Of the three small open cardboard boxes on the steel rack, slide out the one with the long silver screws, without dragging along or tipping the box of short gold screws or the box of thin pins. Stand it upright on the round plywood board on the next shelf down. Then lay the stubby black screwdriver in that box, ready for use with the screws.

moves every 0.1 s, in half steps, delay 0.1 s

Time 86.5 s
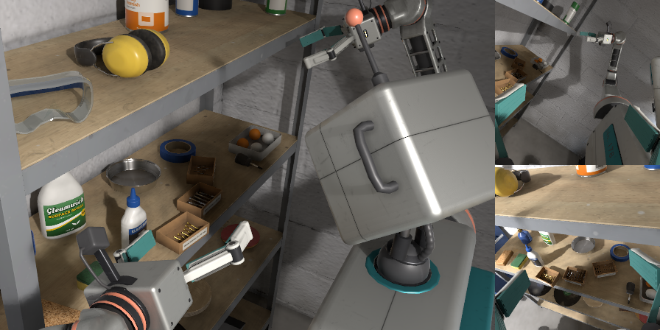C530 R542593549413550503502498600144e638634533 L493612391536507593586460469144e453688313

hold
R497508499500498500500
R491522495500492500496
R479548491499482498500
R468574485499472498500
R457600481499464498500
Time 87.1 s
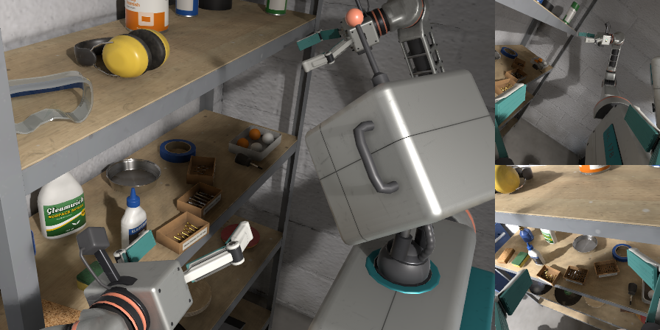C530 R541596548413550500498498600140e637636533 L493612391536507593586460469144e453688313

R451616477499458498495
R448626474499454498500
R447628472501452497497
R447630472500452496500
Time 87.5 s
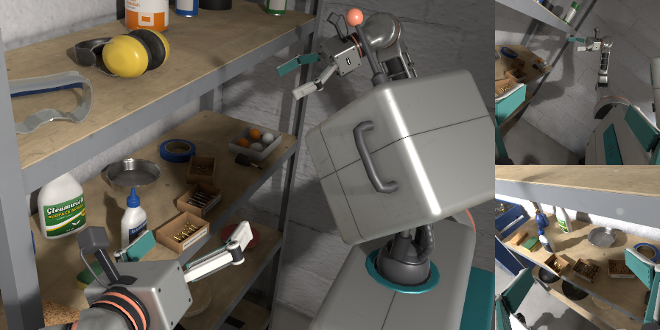C530 R534614545416551480476498597135e631650536 L493612391536507593586460469144e453688313

R446628475500452496496
R450614480500458496500
R458590483502466495500e504472500
R468570490503476497500
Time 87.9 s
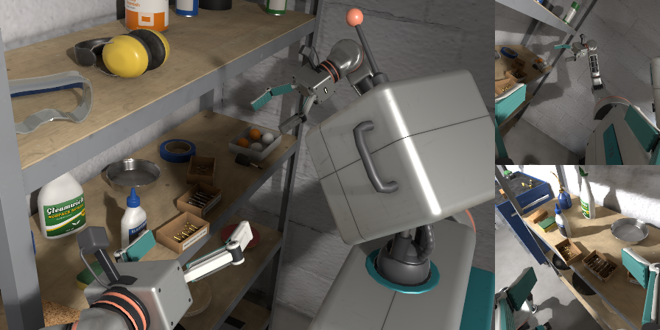C530 R524636541426553458450499587128e629656537 L493612391536507593586460469144e453688313

R471560493503480497500e485484506
R467566494504478494496e450524515
R452580494507472491500e411550520
R437594494510466487494
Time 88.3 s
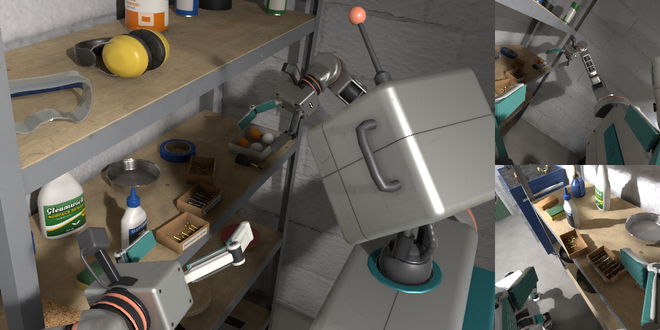C530 R519647539434555449438499578124e626653538 L494612391536507593586460469144e453688313

R425600492515462485500
R418600495520462481495
R413596499526464478500
R410586507529468477495
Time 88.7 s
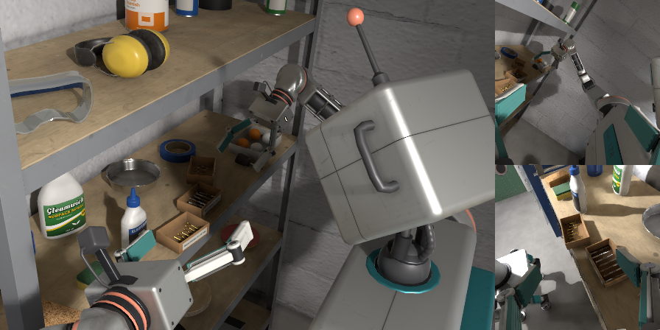C530 R508664538451564441423499563113e606661541 L494612391536507593586460469144e453688313

R414572512533474480500
R424558515532480482500
R441542514527486487500
R459526511520492490500
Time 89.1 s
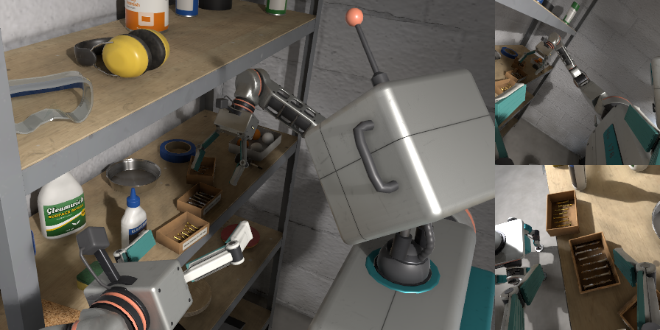C530 R493677539470578445413500549108e584657540 L493612391536507593586460469144e453688313

R477514507
R491506504506500498497
hold
hold
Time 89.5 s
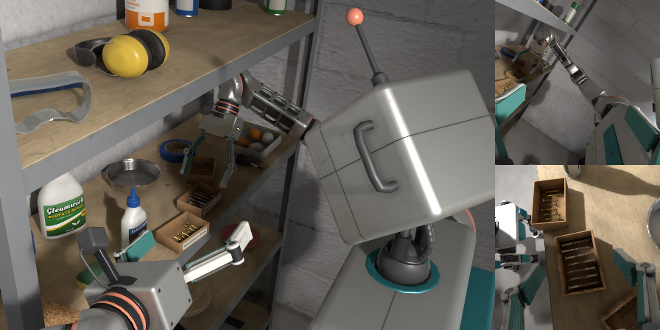C530 R488680541475584451411500545108e576654539 L493612391536507593586460469144e453688313

hold
hold
hold
R498508496500500500489
R496520491
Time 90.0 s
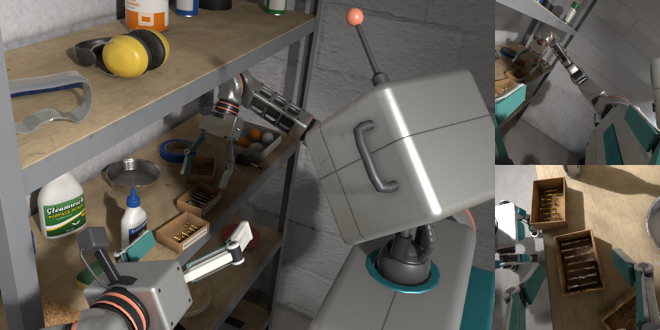C530 R488680541475584451411500546105e576654539 L493612391536507593586460469144e453688313

R494538485
R492550482
R493554483
R495552489
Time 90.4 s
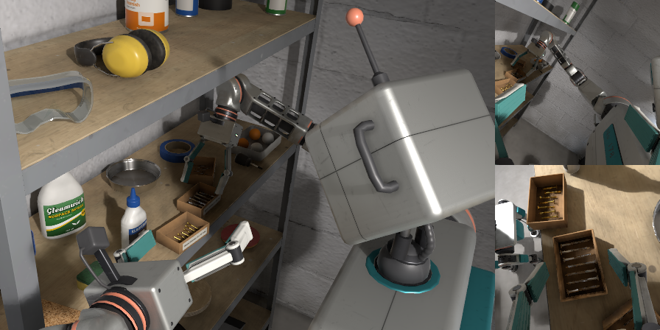C530 R487685539475584451411500546094e577657539 L493612391536507593586460469144e453688313

R498540494
R498526496
hold
hold
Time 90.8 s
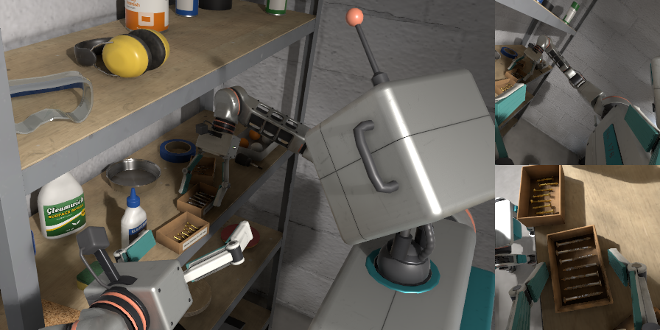C530 R486693537475584451411500546094e578661539 L493612391536507593586460469144e453688313

hold
R500500500500500500475
hold
hold
hold
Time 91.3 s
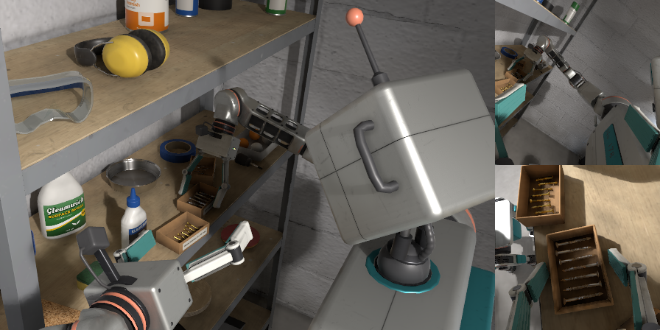C530 R486693537475584451411500546090e578661539 L493612391536507593586460469144e453688313

hold
hold
R503500501
R512500497
R523500493e523512503
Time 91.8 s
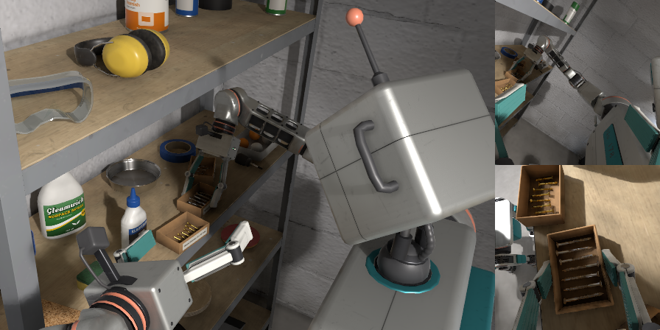C530 R486693537475584451411500546074e578661539 L493612391536507593586460469144e453688313

R539494484
R549486482
R542476482
R530472490
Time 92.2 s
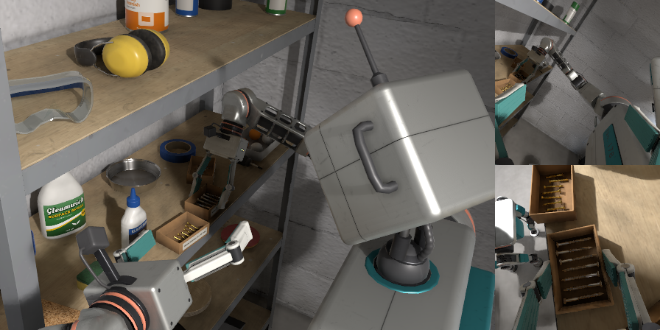C530 R493692535475584452411500546074e584663540 L493612391536507593586460469144e453688313

R515480494
hold
hold
R500498500
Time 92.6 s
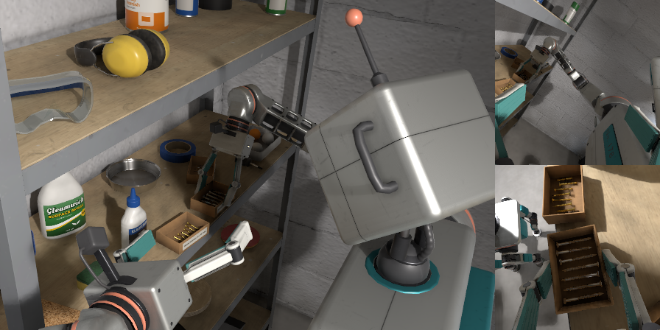C530 R495689534475584451411500546074e587662540 L493612391536507593586460469144e453688313

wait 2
R511500495500502500500
R527500491500506500500
R552500480500510500500
R575500473500514500500
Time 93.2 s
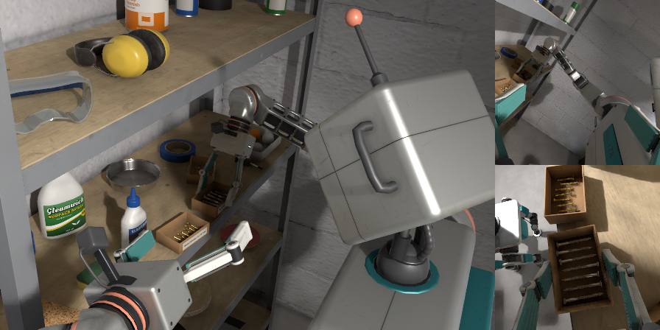C530 R497689533475584452412500547074e589662540 L493612391536507593586460469144e453688313

R599506463500518500500
R611516456498520501500e653488488
R606546453497516499500
R587578455497512499500
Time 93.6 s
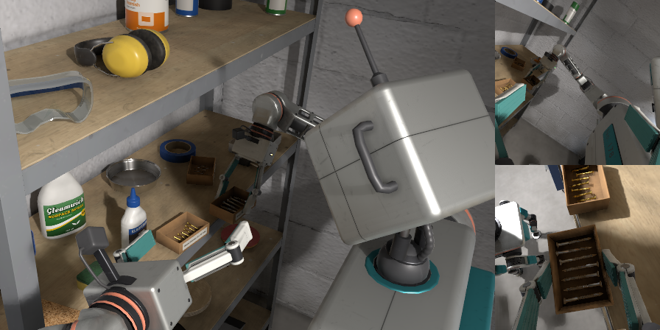C530 R511690528469584455417499555074e609662540 L493612391536507593586460469144e453688313

R557610461
R533626469
R516634480500502500500
R508636492500506500500
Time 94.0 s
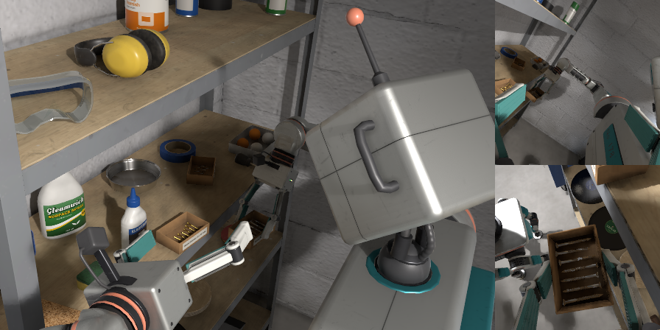C530 R523706521468584456420500560074e627656537 L493612391536507593586460469144e453688313

R502638506500514500500
R496638517500522500500
R490638528502528499500
R482634536502532499500
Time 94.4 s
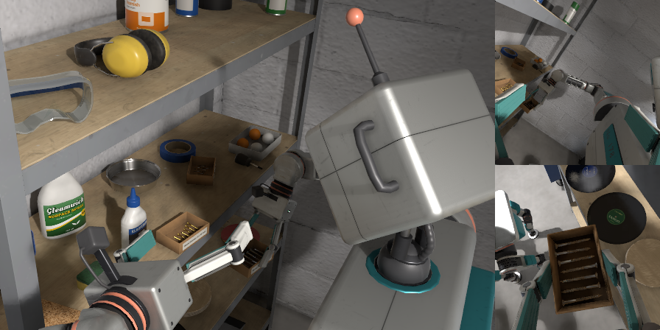C530 R524729521465584458423501564074e629661536 L493612391536507593586460469144e453688313

R479632543502536499500
R473628550503540501500
R465626556503544501500
R456620560503546501500
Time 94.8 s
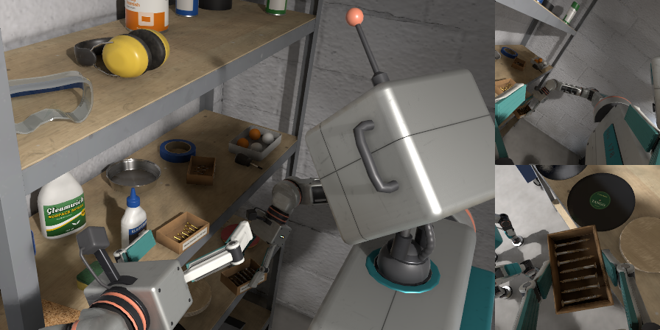C530 R520751527458584465437501578074e627672533 L493612391536507593586460469144e453688313

R439612562502548499500
R427602563502548499500
R414590564502550499500
R403578564503550501500
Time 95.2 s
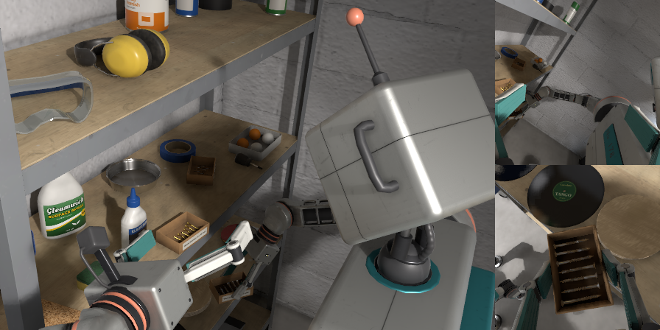C530 R512771537450584477460501592074e620688529 L493612391536507593586460469144e453688313

R393564564503550501500
R385554563503548501500
R389542557504544498500
R401534548504540498500
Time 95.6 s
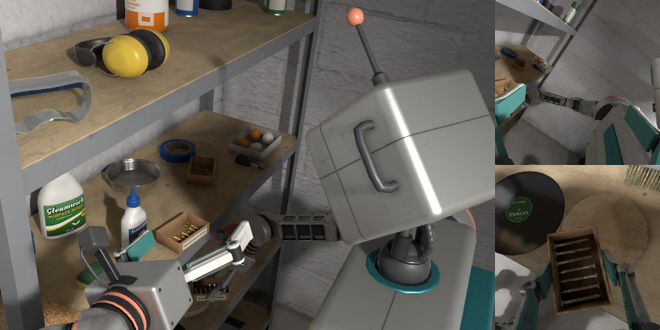C530 R495783548446584491487502599074e604701523 L493612391536507593586460469144e453688313

R422524537504532498500
R446516527503522501500
R468506518
hold
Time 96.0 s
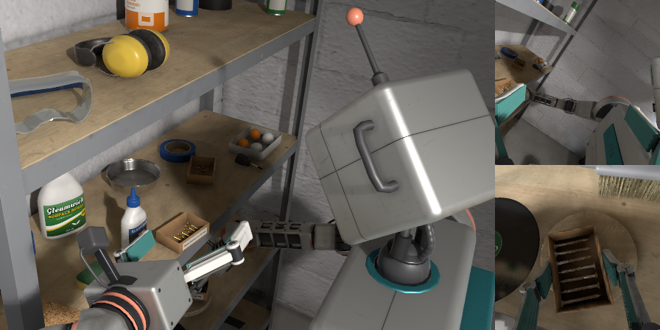C530 R481789554446584503506501600074e588705519 L493612391536507593586460469144e453688313

hold
R498498501500502500500
hold
hold
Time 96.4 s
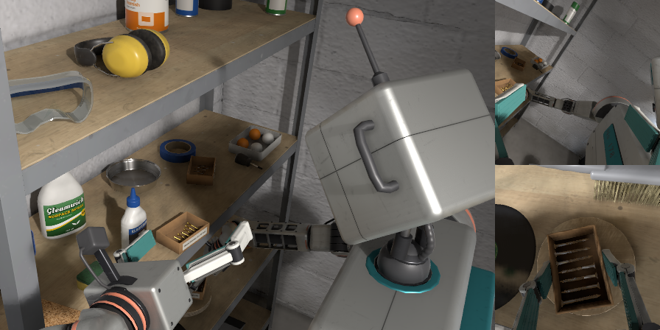C530 R479789555446584504508500600074e586706518 L493612391536507593586460469144e453688313

hold
R496506502
R495514504
R493524509
R492528512
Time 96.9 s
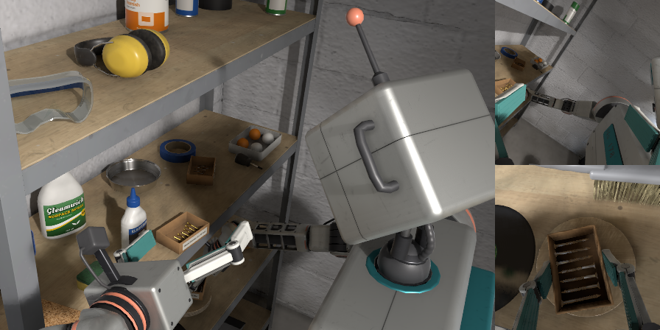C530 R479790556446584504509500600074e585706518 L493612391536507593586460469144e453688313

R493524509
R495518504
R498510501
hold
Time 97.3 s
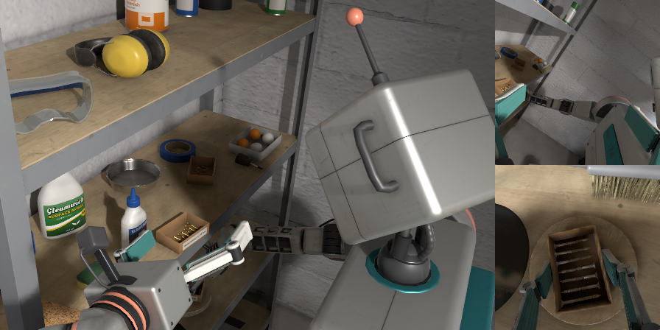C530 R477794557446584504509500600074e581707516 L493612391536507593586460469144e453688313

hold
R500502500500500500522
hold
hold
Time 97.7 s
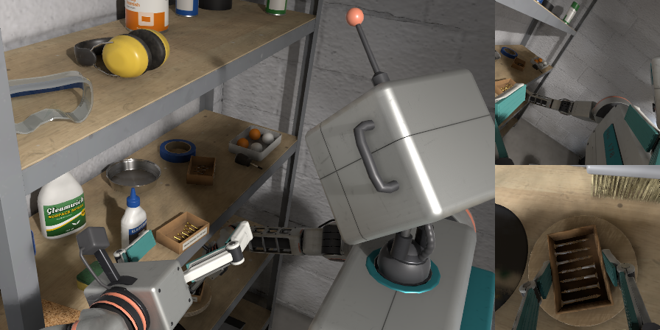C530 R477795557446584505509500600076e581707516 L493612391536507593586460469144e453688313

R500500500
R502496499
R513488499
R525478498
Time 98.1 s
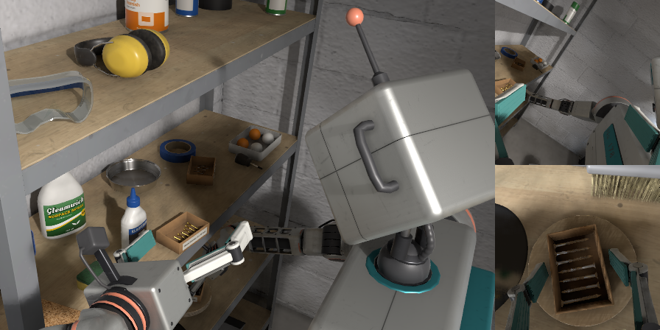C530 R478795557446584505509500600097e581707516 L493612391536507593586460469144e453688313

R550460496e576492522
R573446493500498500500e603484529
R600442484499492498500
R616446476499486498497
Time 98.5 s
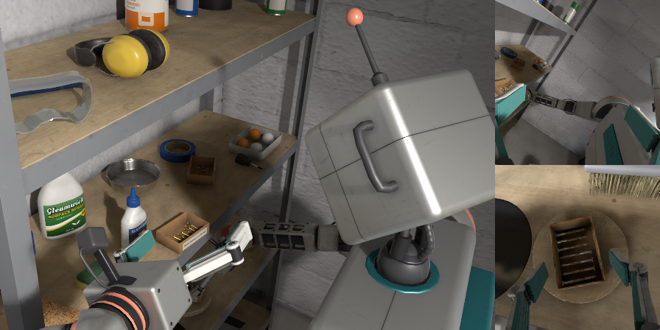C530 R486788556446584505509500600097e592706519 L493612391536507593586460469144e453688313

R626450465498476496500
R627448456498470494495
R626438454498466494500
R620428456498468494497
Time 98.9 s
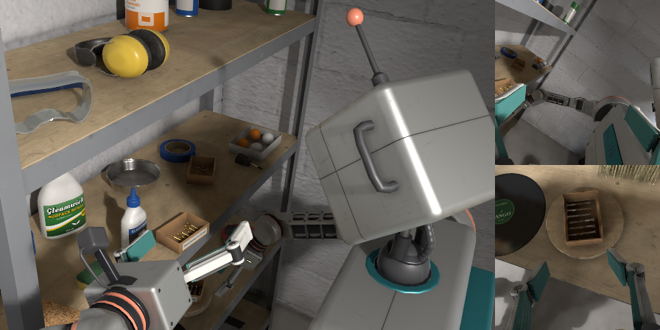C530 R507779551447585499496499600092e614697525 L493612391536507593586460469144e453688313

R608412468498474494500
R593394479498484494500
R572380491498494496500
R555372501498502496496
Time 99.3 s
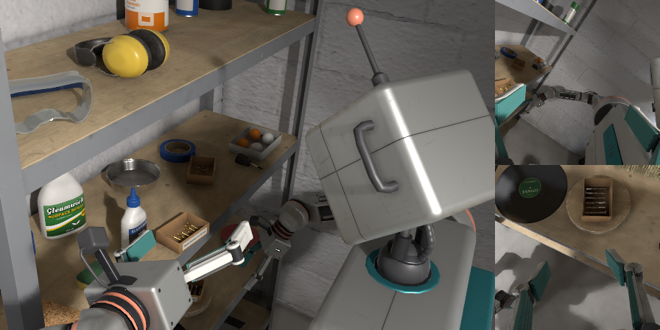C530 R525764546450586492483499599089e631676531 L493612391536507593586460469144e453688313

R536366509499510498500
R522360517497514499500
R516356522497518499500
R513356525498522501496
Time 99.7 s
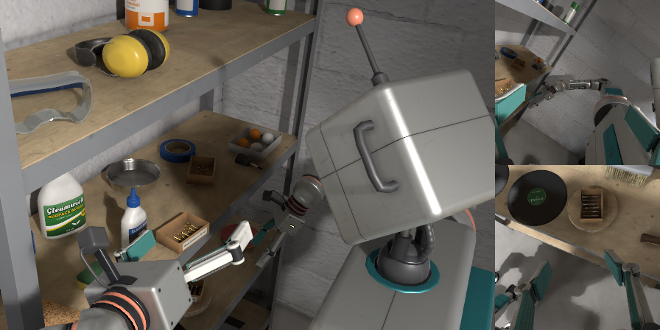C530 R531741547451587495489499599085e633642536 L493612391536507593586460469144e453688313

R513356527498524501500
R514358529498524501500
R513358531498522501500
R509358533500522500496
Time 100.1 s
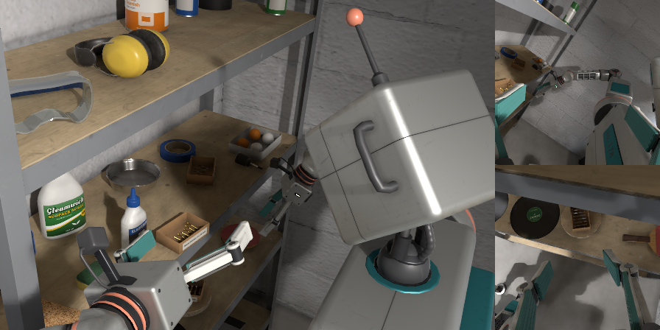C530 R533717552450587501503500600081e632615530 L493612391536507593586460469144e453688313

R503362542501524502500
R493368555501526502500
R477384575500530504500
R463402593500530506496
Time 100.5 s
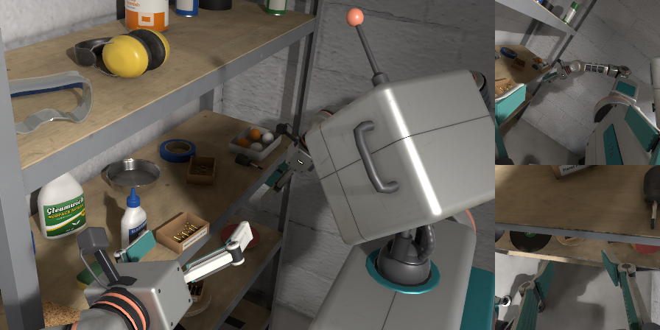C530 R534694559450586509517499599077e636602522 L493612391536507593586460469144e453688313

R451428611501532508500
R445450623503532507500
R446470625503532507500
R448484619503530507500
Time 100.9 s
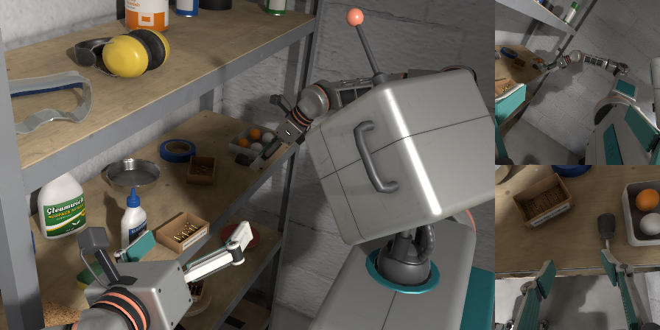C530 R526682578450584518535500594073e629600524 L493612391536507593586460469144e453688313

R458492598505524507500
R471498571505518507500
R485498541
hold
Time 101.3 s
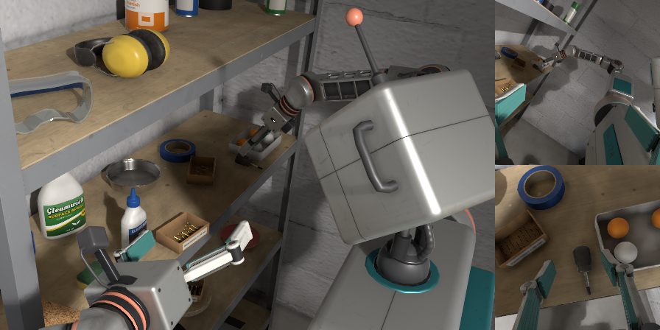C530 R519680593450583526547501588073e618602529 L493612391536507593586460470144e453688313

hold
R499502503
hold
hold
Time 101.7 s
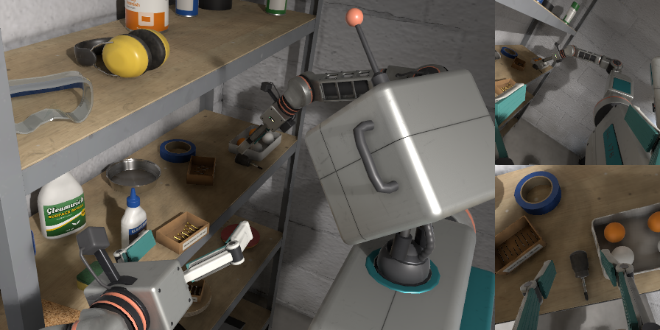C530 R518680595450582527548500588073e617602530 L493612391536507593586460469144e453688313

R500500500500500500472
hold
hold
hold
hold
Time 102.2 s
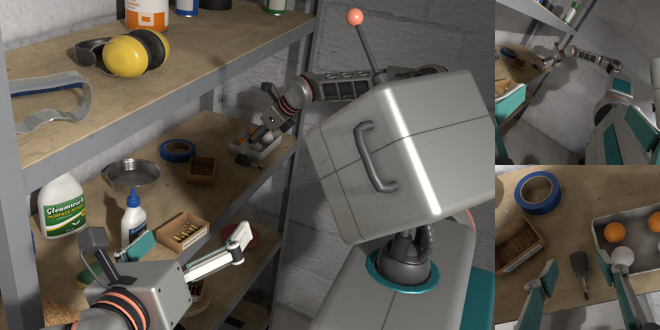C530 R518680595450582528548500588052e617603530 L493612391536507593586460469144e453688313

hold
R498504501
R493512503
R486526504
R483542505500498500500
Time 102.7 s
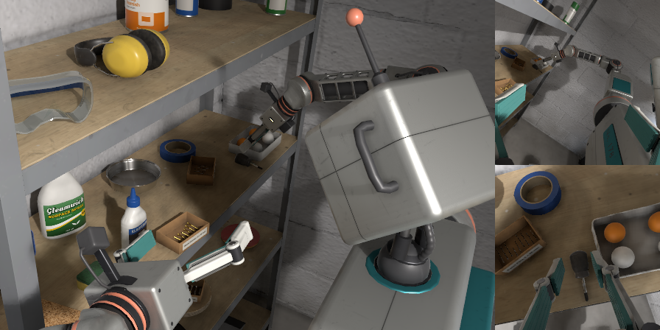C530 R518680595450582528548500588045e617603530 L493612391536507593586460469144e453688313

R481552506
R485552506
R491546504
R495530504
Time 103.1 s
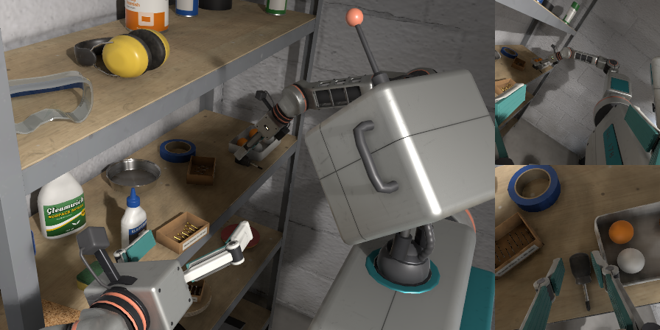C530 R515688596450582527547500588045e613606532 L493612391536507593586460469144e453688313

R498518501
hold
R500504500
hold
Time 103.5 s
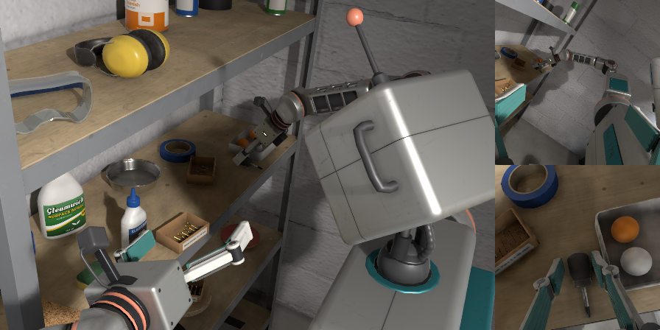C530 R514692596449582527547500588045e612608533 L493612391536507593586460469144e453688313

R500500500500500500485
R500500500
hold
hold
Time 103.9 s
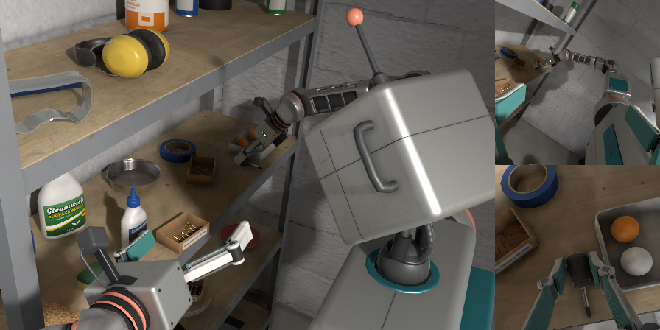C530 R514693596449582527547500588035e612608533 L493612391536507593586460469144e453688313

R500494500
R501484497
R505464496
R508444492
R508434492
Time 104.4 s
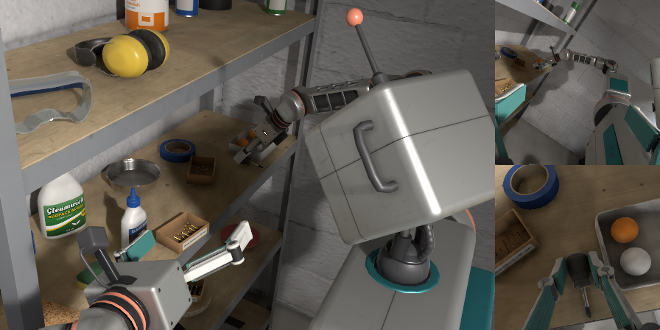C530 R515690596449582527547500588035e613607533 L493612391536507593586460469144e453688313

R505442491
R504460494
R503478497
R502490499
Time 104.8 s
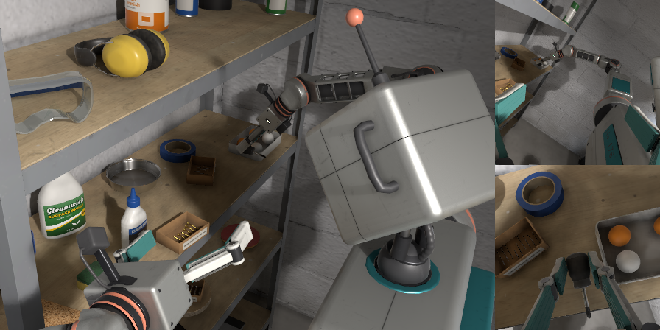C530 R516681595449582527547500588035e615603530 L493612391536507593586460469144e453688313

hold
hold
R503500486500498500500
R508500466500494500500
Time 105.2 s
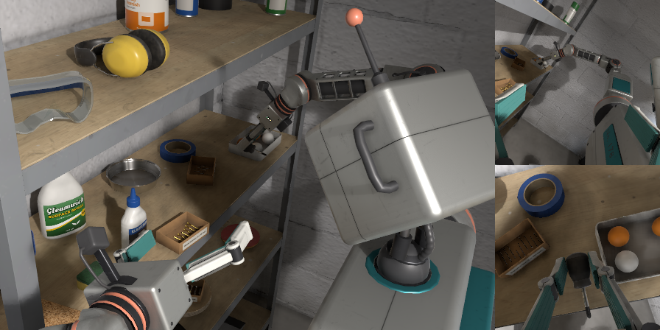C530 R516679595449582527547500588035e615602530 L493612391536507593586460469144e453688313

R518500434500490500500
R530500405500484500500
R541502381499480498500
R550508371499474498500
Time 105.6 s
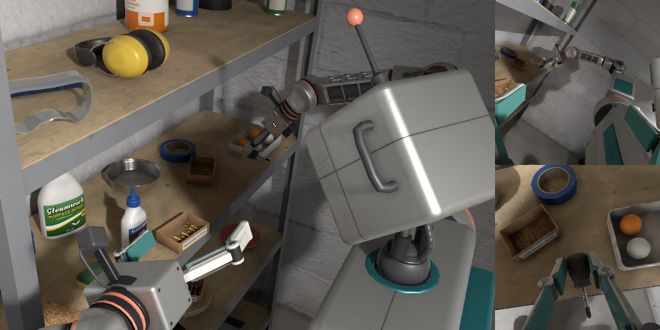C530 R519680583447581524542500591035e621600527 L493612391536507593586460469144e453688313

R560522375497470499500
R567544385497468499500
R555578410497468499500
R537610433497470499500
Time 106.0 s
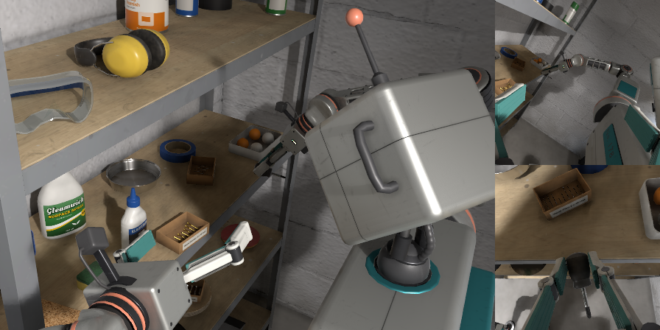C530 R529684563444581516526499596035e636599520 L493612391536507593586460469144e453688313

R515634457499474498500
R502644473499478498500
R496646480499480498500
R493644483500482500500
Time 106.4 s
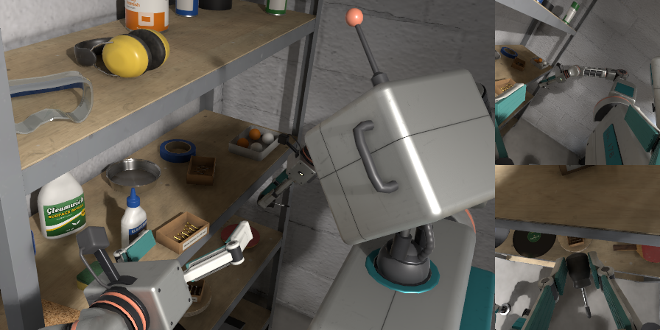C530 R532706556443582506511500599035e639609524 L493612391536507593586460469144e453688313

R492644486500482500500
R491644489500482500500
R491644489500482500500
R490644487502484499500
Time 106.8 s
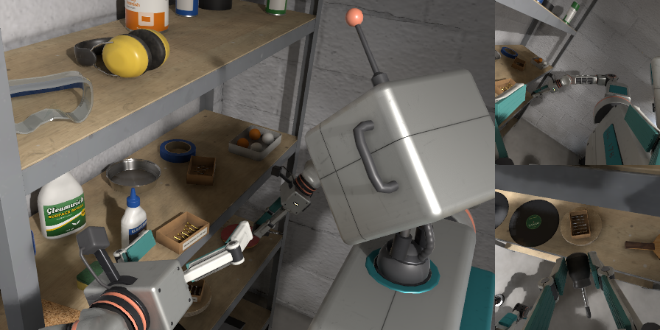C530 R530730553443582499500501600035e636627532 L493612391536507593586460469144e453688313

R482644488502486499500
R470640491502488499500
R451634497500492500500
R431622501
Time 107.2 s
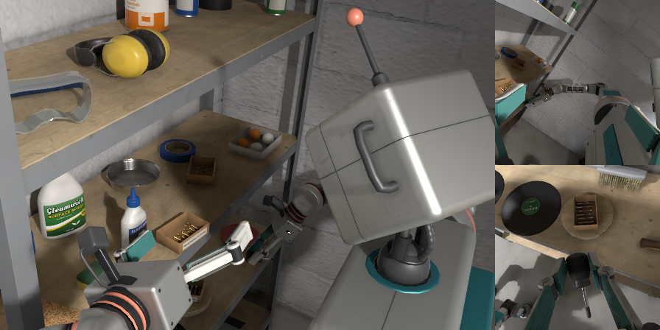C530 R527754551443582494491501600035e634653535 L493612391536507593586460469144e453688313

R409606505502502499500
R389588510502506499500
R374568514502512499500
R364552518503514501500
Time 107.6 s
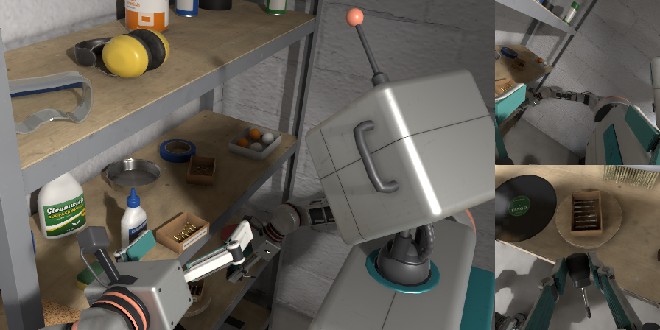C530 R512772552443582494491501600035e624681531 L493612391536507593586460469144e453688313

R361540519503518501500
R360534522503518501500
R364530522502518499500
R374526520502518499500
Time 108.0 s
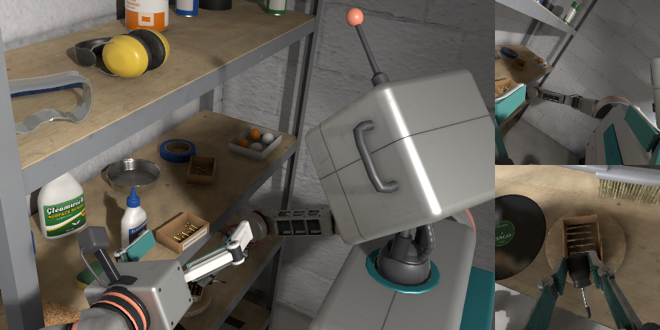C530 R489780555443582499500501600035e603696527 L493612391536507593586460470144e453688313

R398520516502514499500
R429512512503512501500
R461504510
R483500507
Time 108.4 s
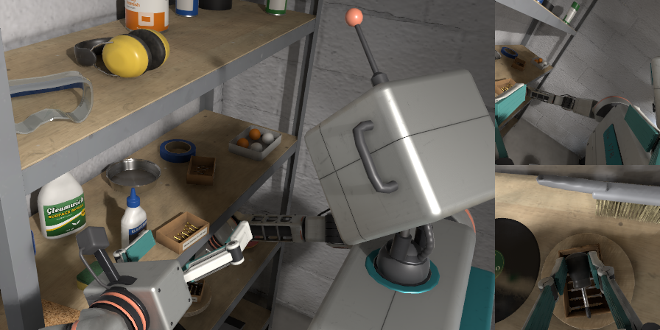C530 R472784557443582504507501600035e583701522 L493612391536507593586460469144e453688313

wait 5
R501498502
hold
hold
hold
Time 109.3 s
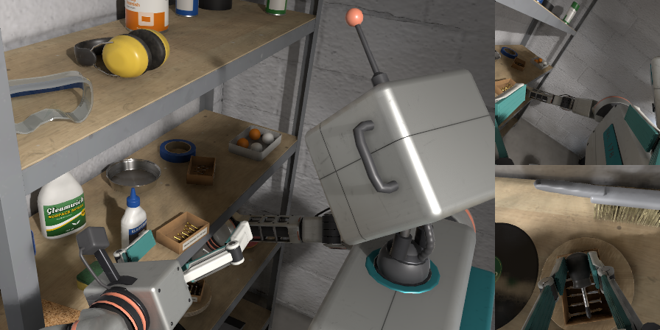C530 R471784558443582505509500600035e581701521 L493612391536507593586460469144e453688313

R500510500
R500520500
R500532500
R500536500
R500532500
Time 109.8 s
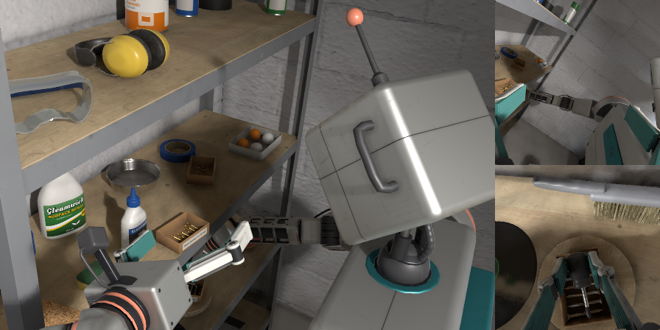C530 R471787558442582505508500600035e579702520 L493612391536507593586460469144e453688313

R500524500
R499514498
hold
hold
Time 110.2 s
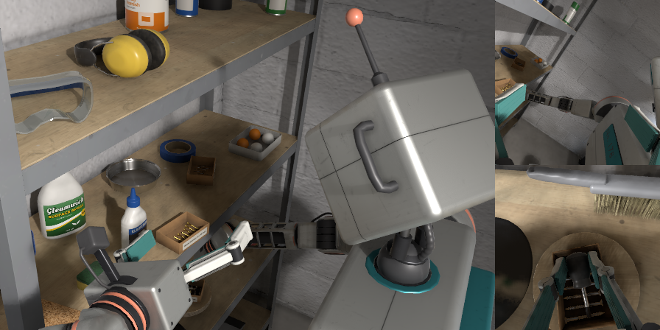C530 R471791558442582505509500600035e577704518 L493612391536507593586460469144e453688313

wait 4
R499500498
hold
hold
R500500500
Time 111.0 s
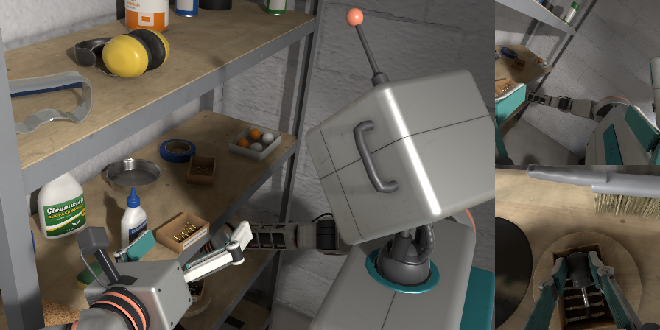C530 R471792557443582505509500600035e577704518 L493612391536507593586460469144e453688313

hold
hold
R500500500500500500514
R500500500500500500504
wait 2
R500492500
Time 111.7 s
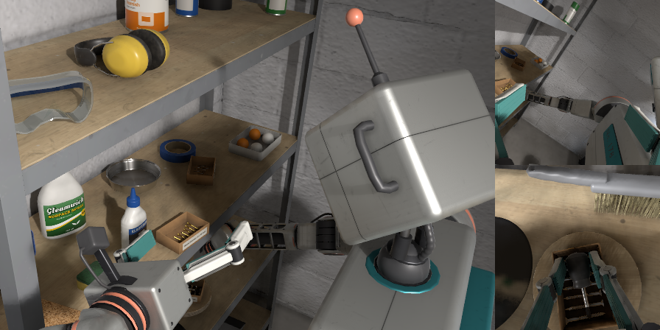C530 R471792557443582505509500600039e577704518 L493612391536507593586460469144e453688313

R500480500
R509466501
R523458499
R551462498500500500507
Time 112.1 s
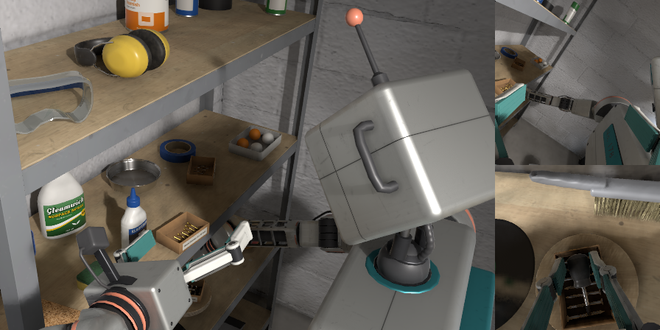C530 R472788558443582505509500600039e578703519 L493612391536507593586460469144e453688313

R586474499501502502500
R612484508500506506540
R627490523501510513540
R622488538501514519540
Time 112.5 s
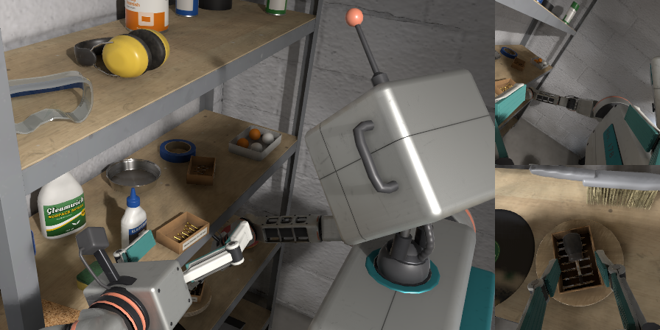C530 R486784558442581507511499599071e594700524 L493612391536507593586460469144e453688313

R614488545501516523538
R594490543503516523536
R571492535502512516500
R544496523502508510500
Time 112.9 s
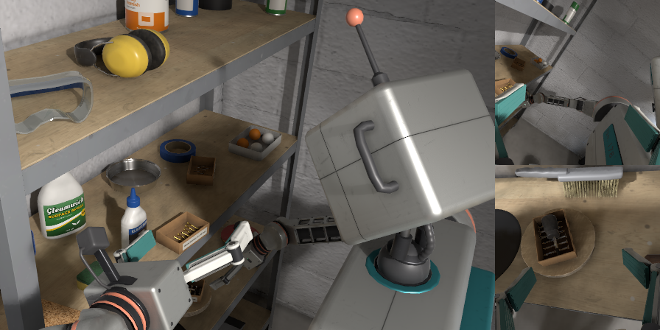C530 R504782565433573514520500598130e615696525 L493612391536507593586460469144e453688313

R521498513
hold
hold
hold
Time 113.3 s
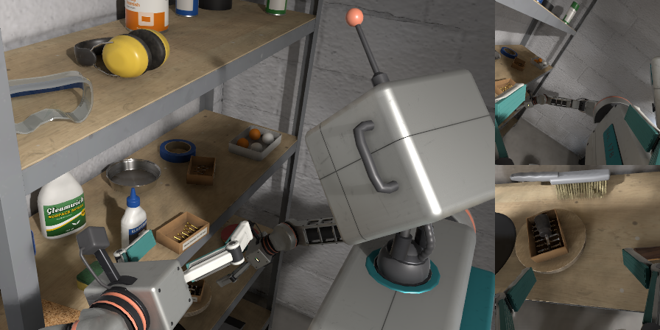C530 R508782567431571516522500597130e620695525 L493612391536507593586460469144e453688313

R500500500
hold
hold
hold
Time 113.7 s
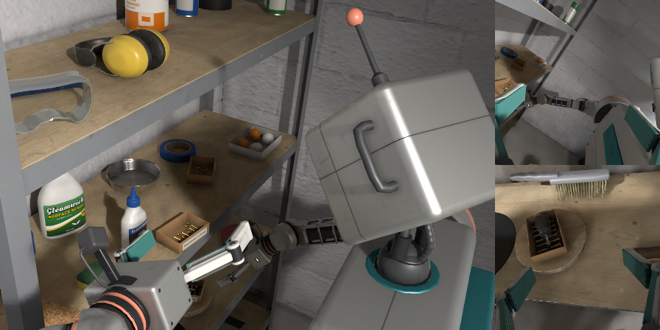C530 R508782567431571516522500597130e620695525 L493612391536507593586460469144e453688313

hold
hold
hold
hold
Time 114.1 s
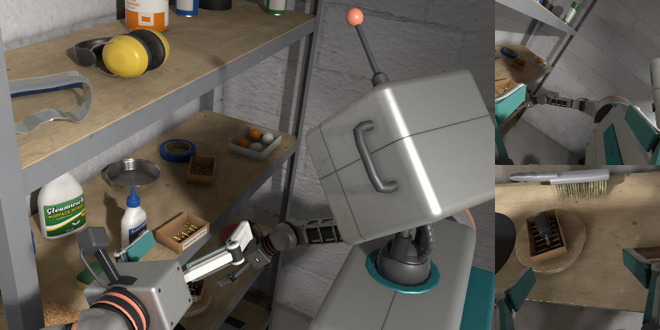C530 R508782567431571516522500597130e620695525 L493612391536507593586460469144e453688313

done
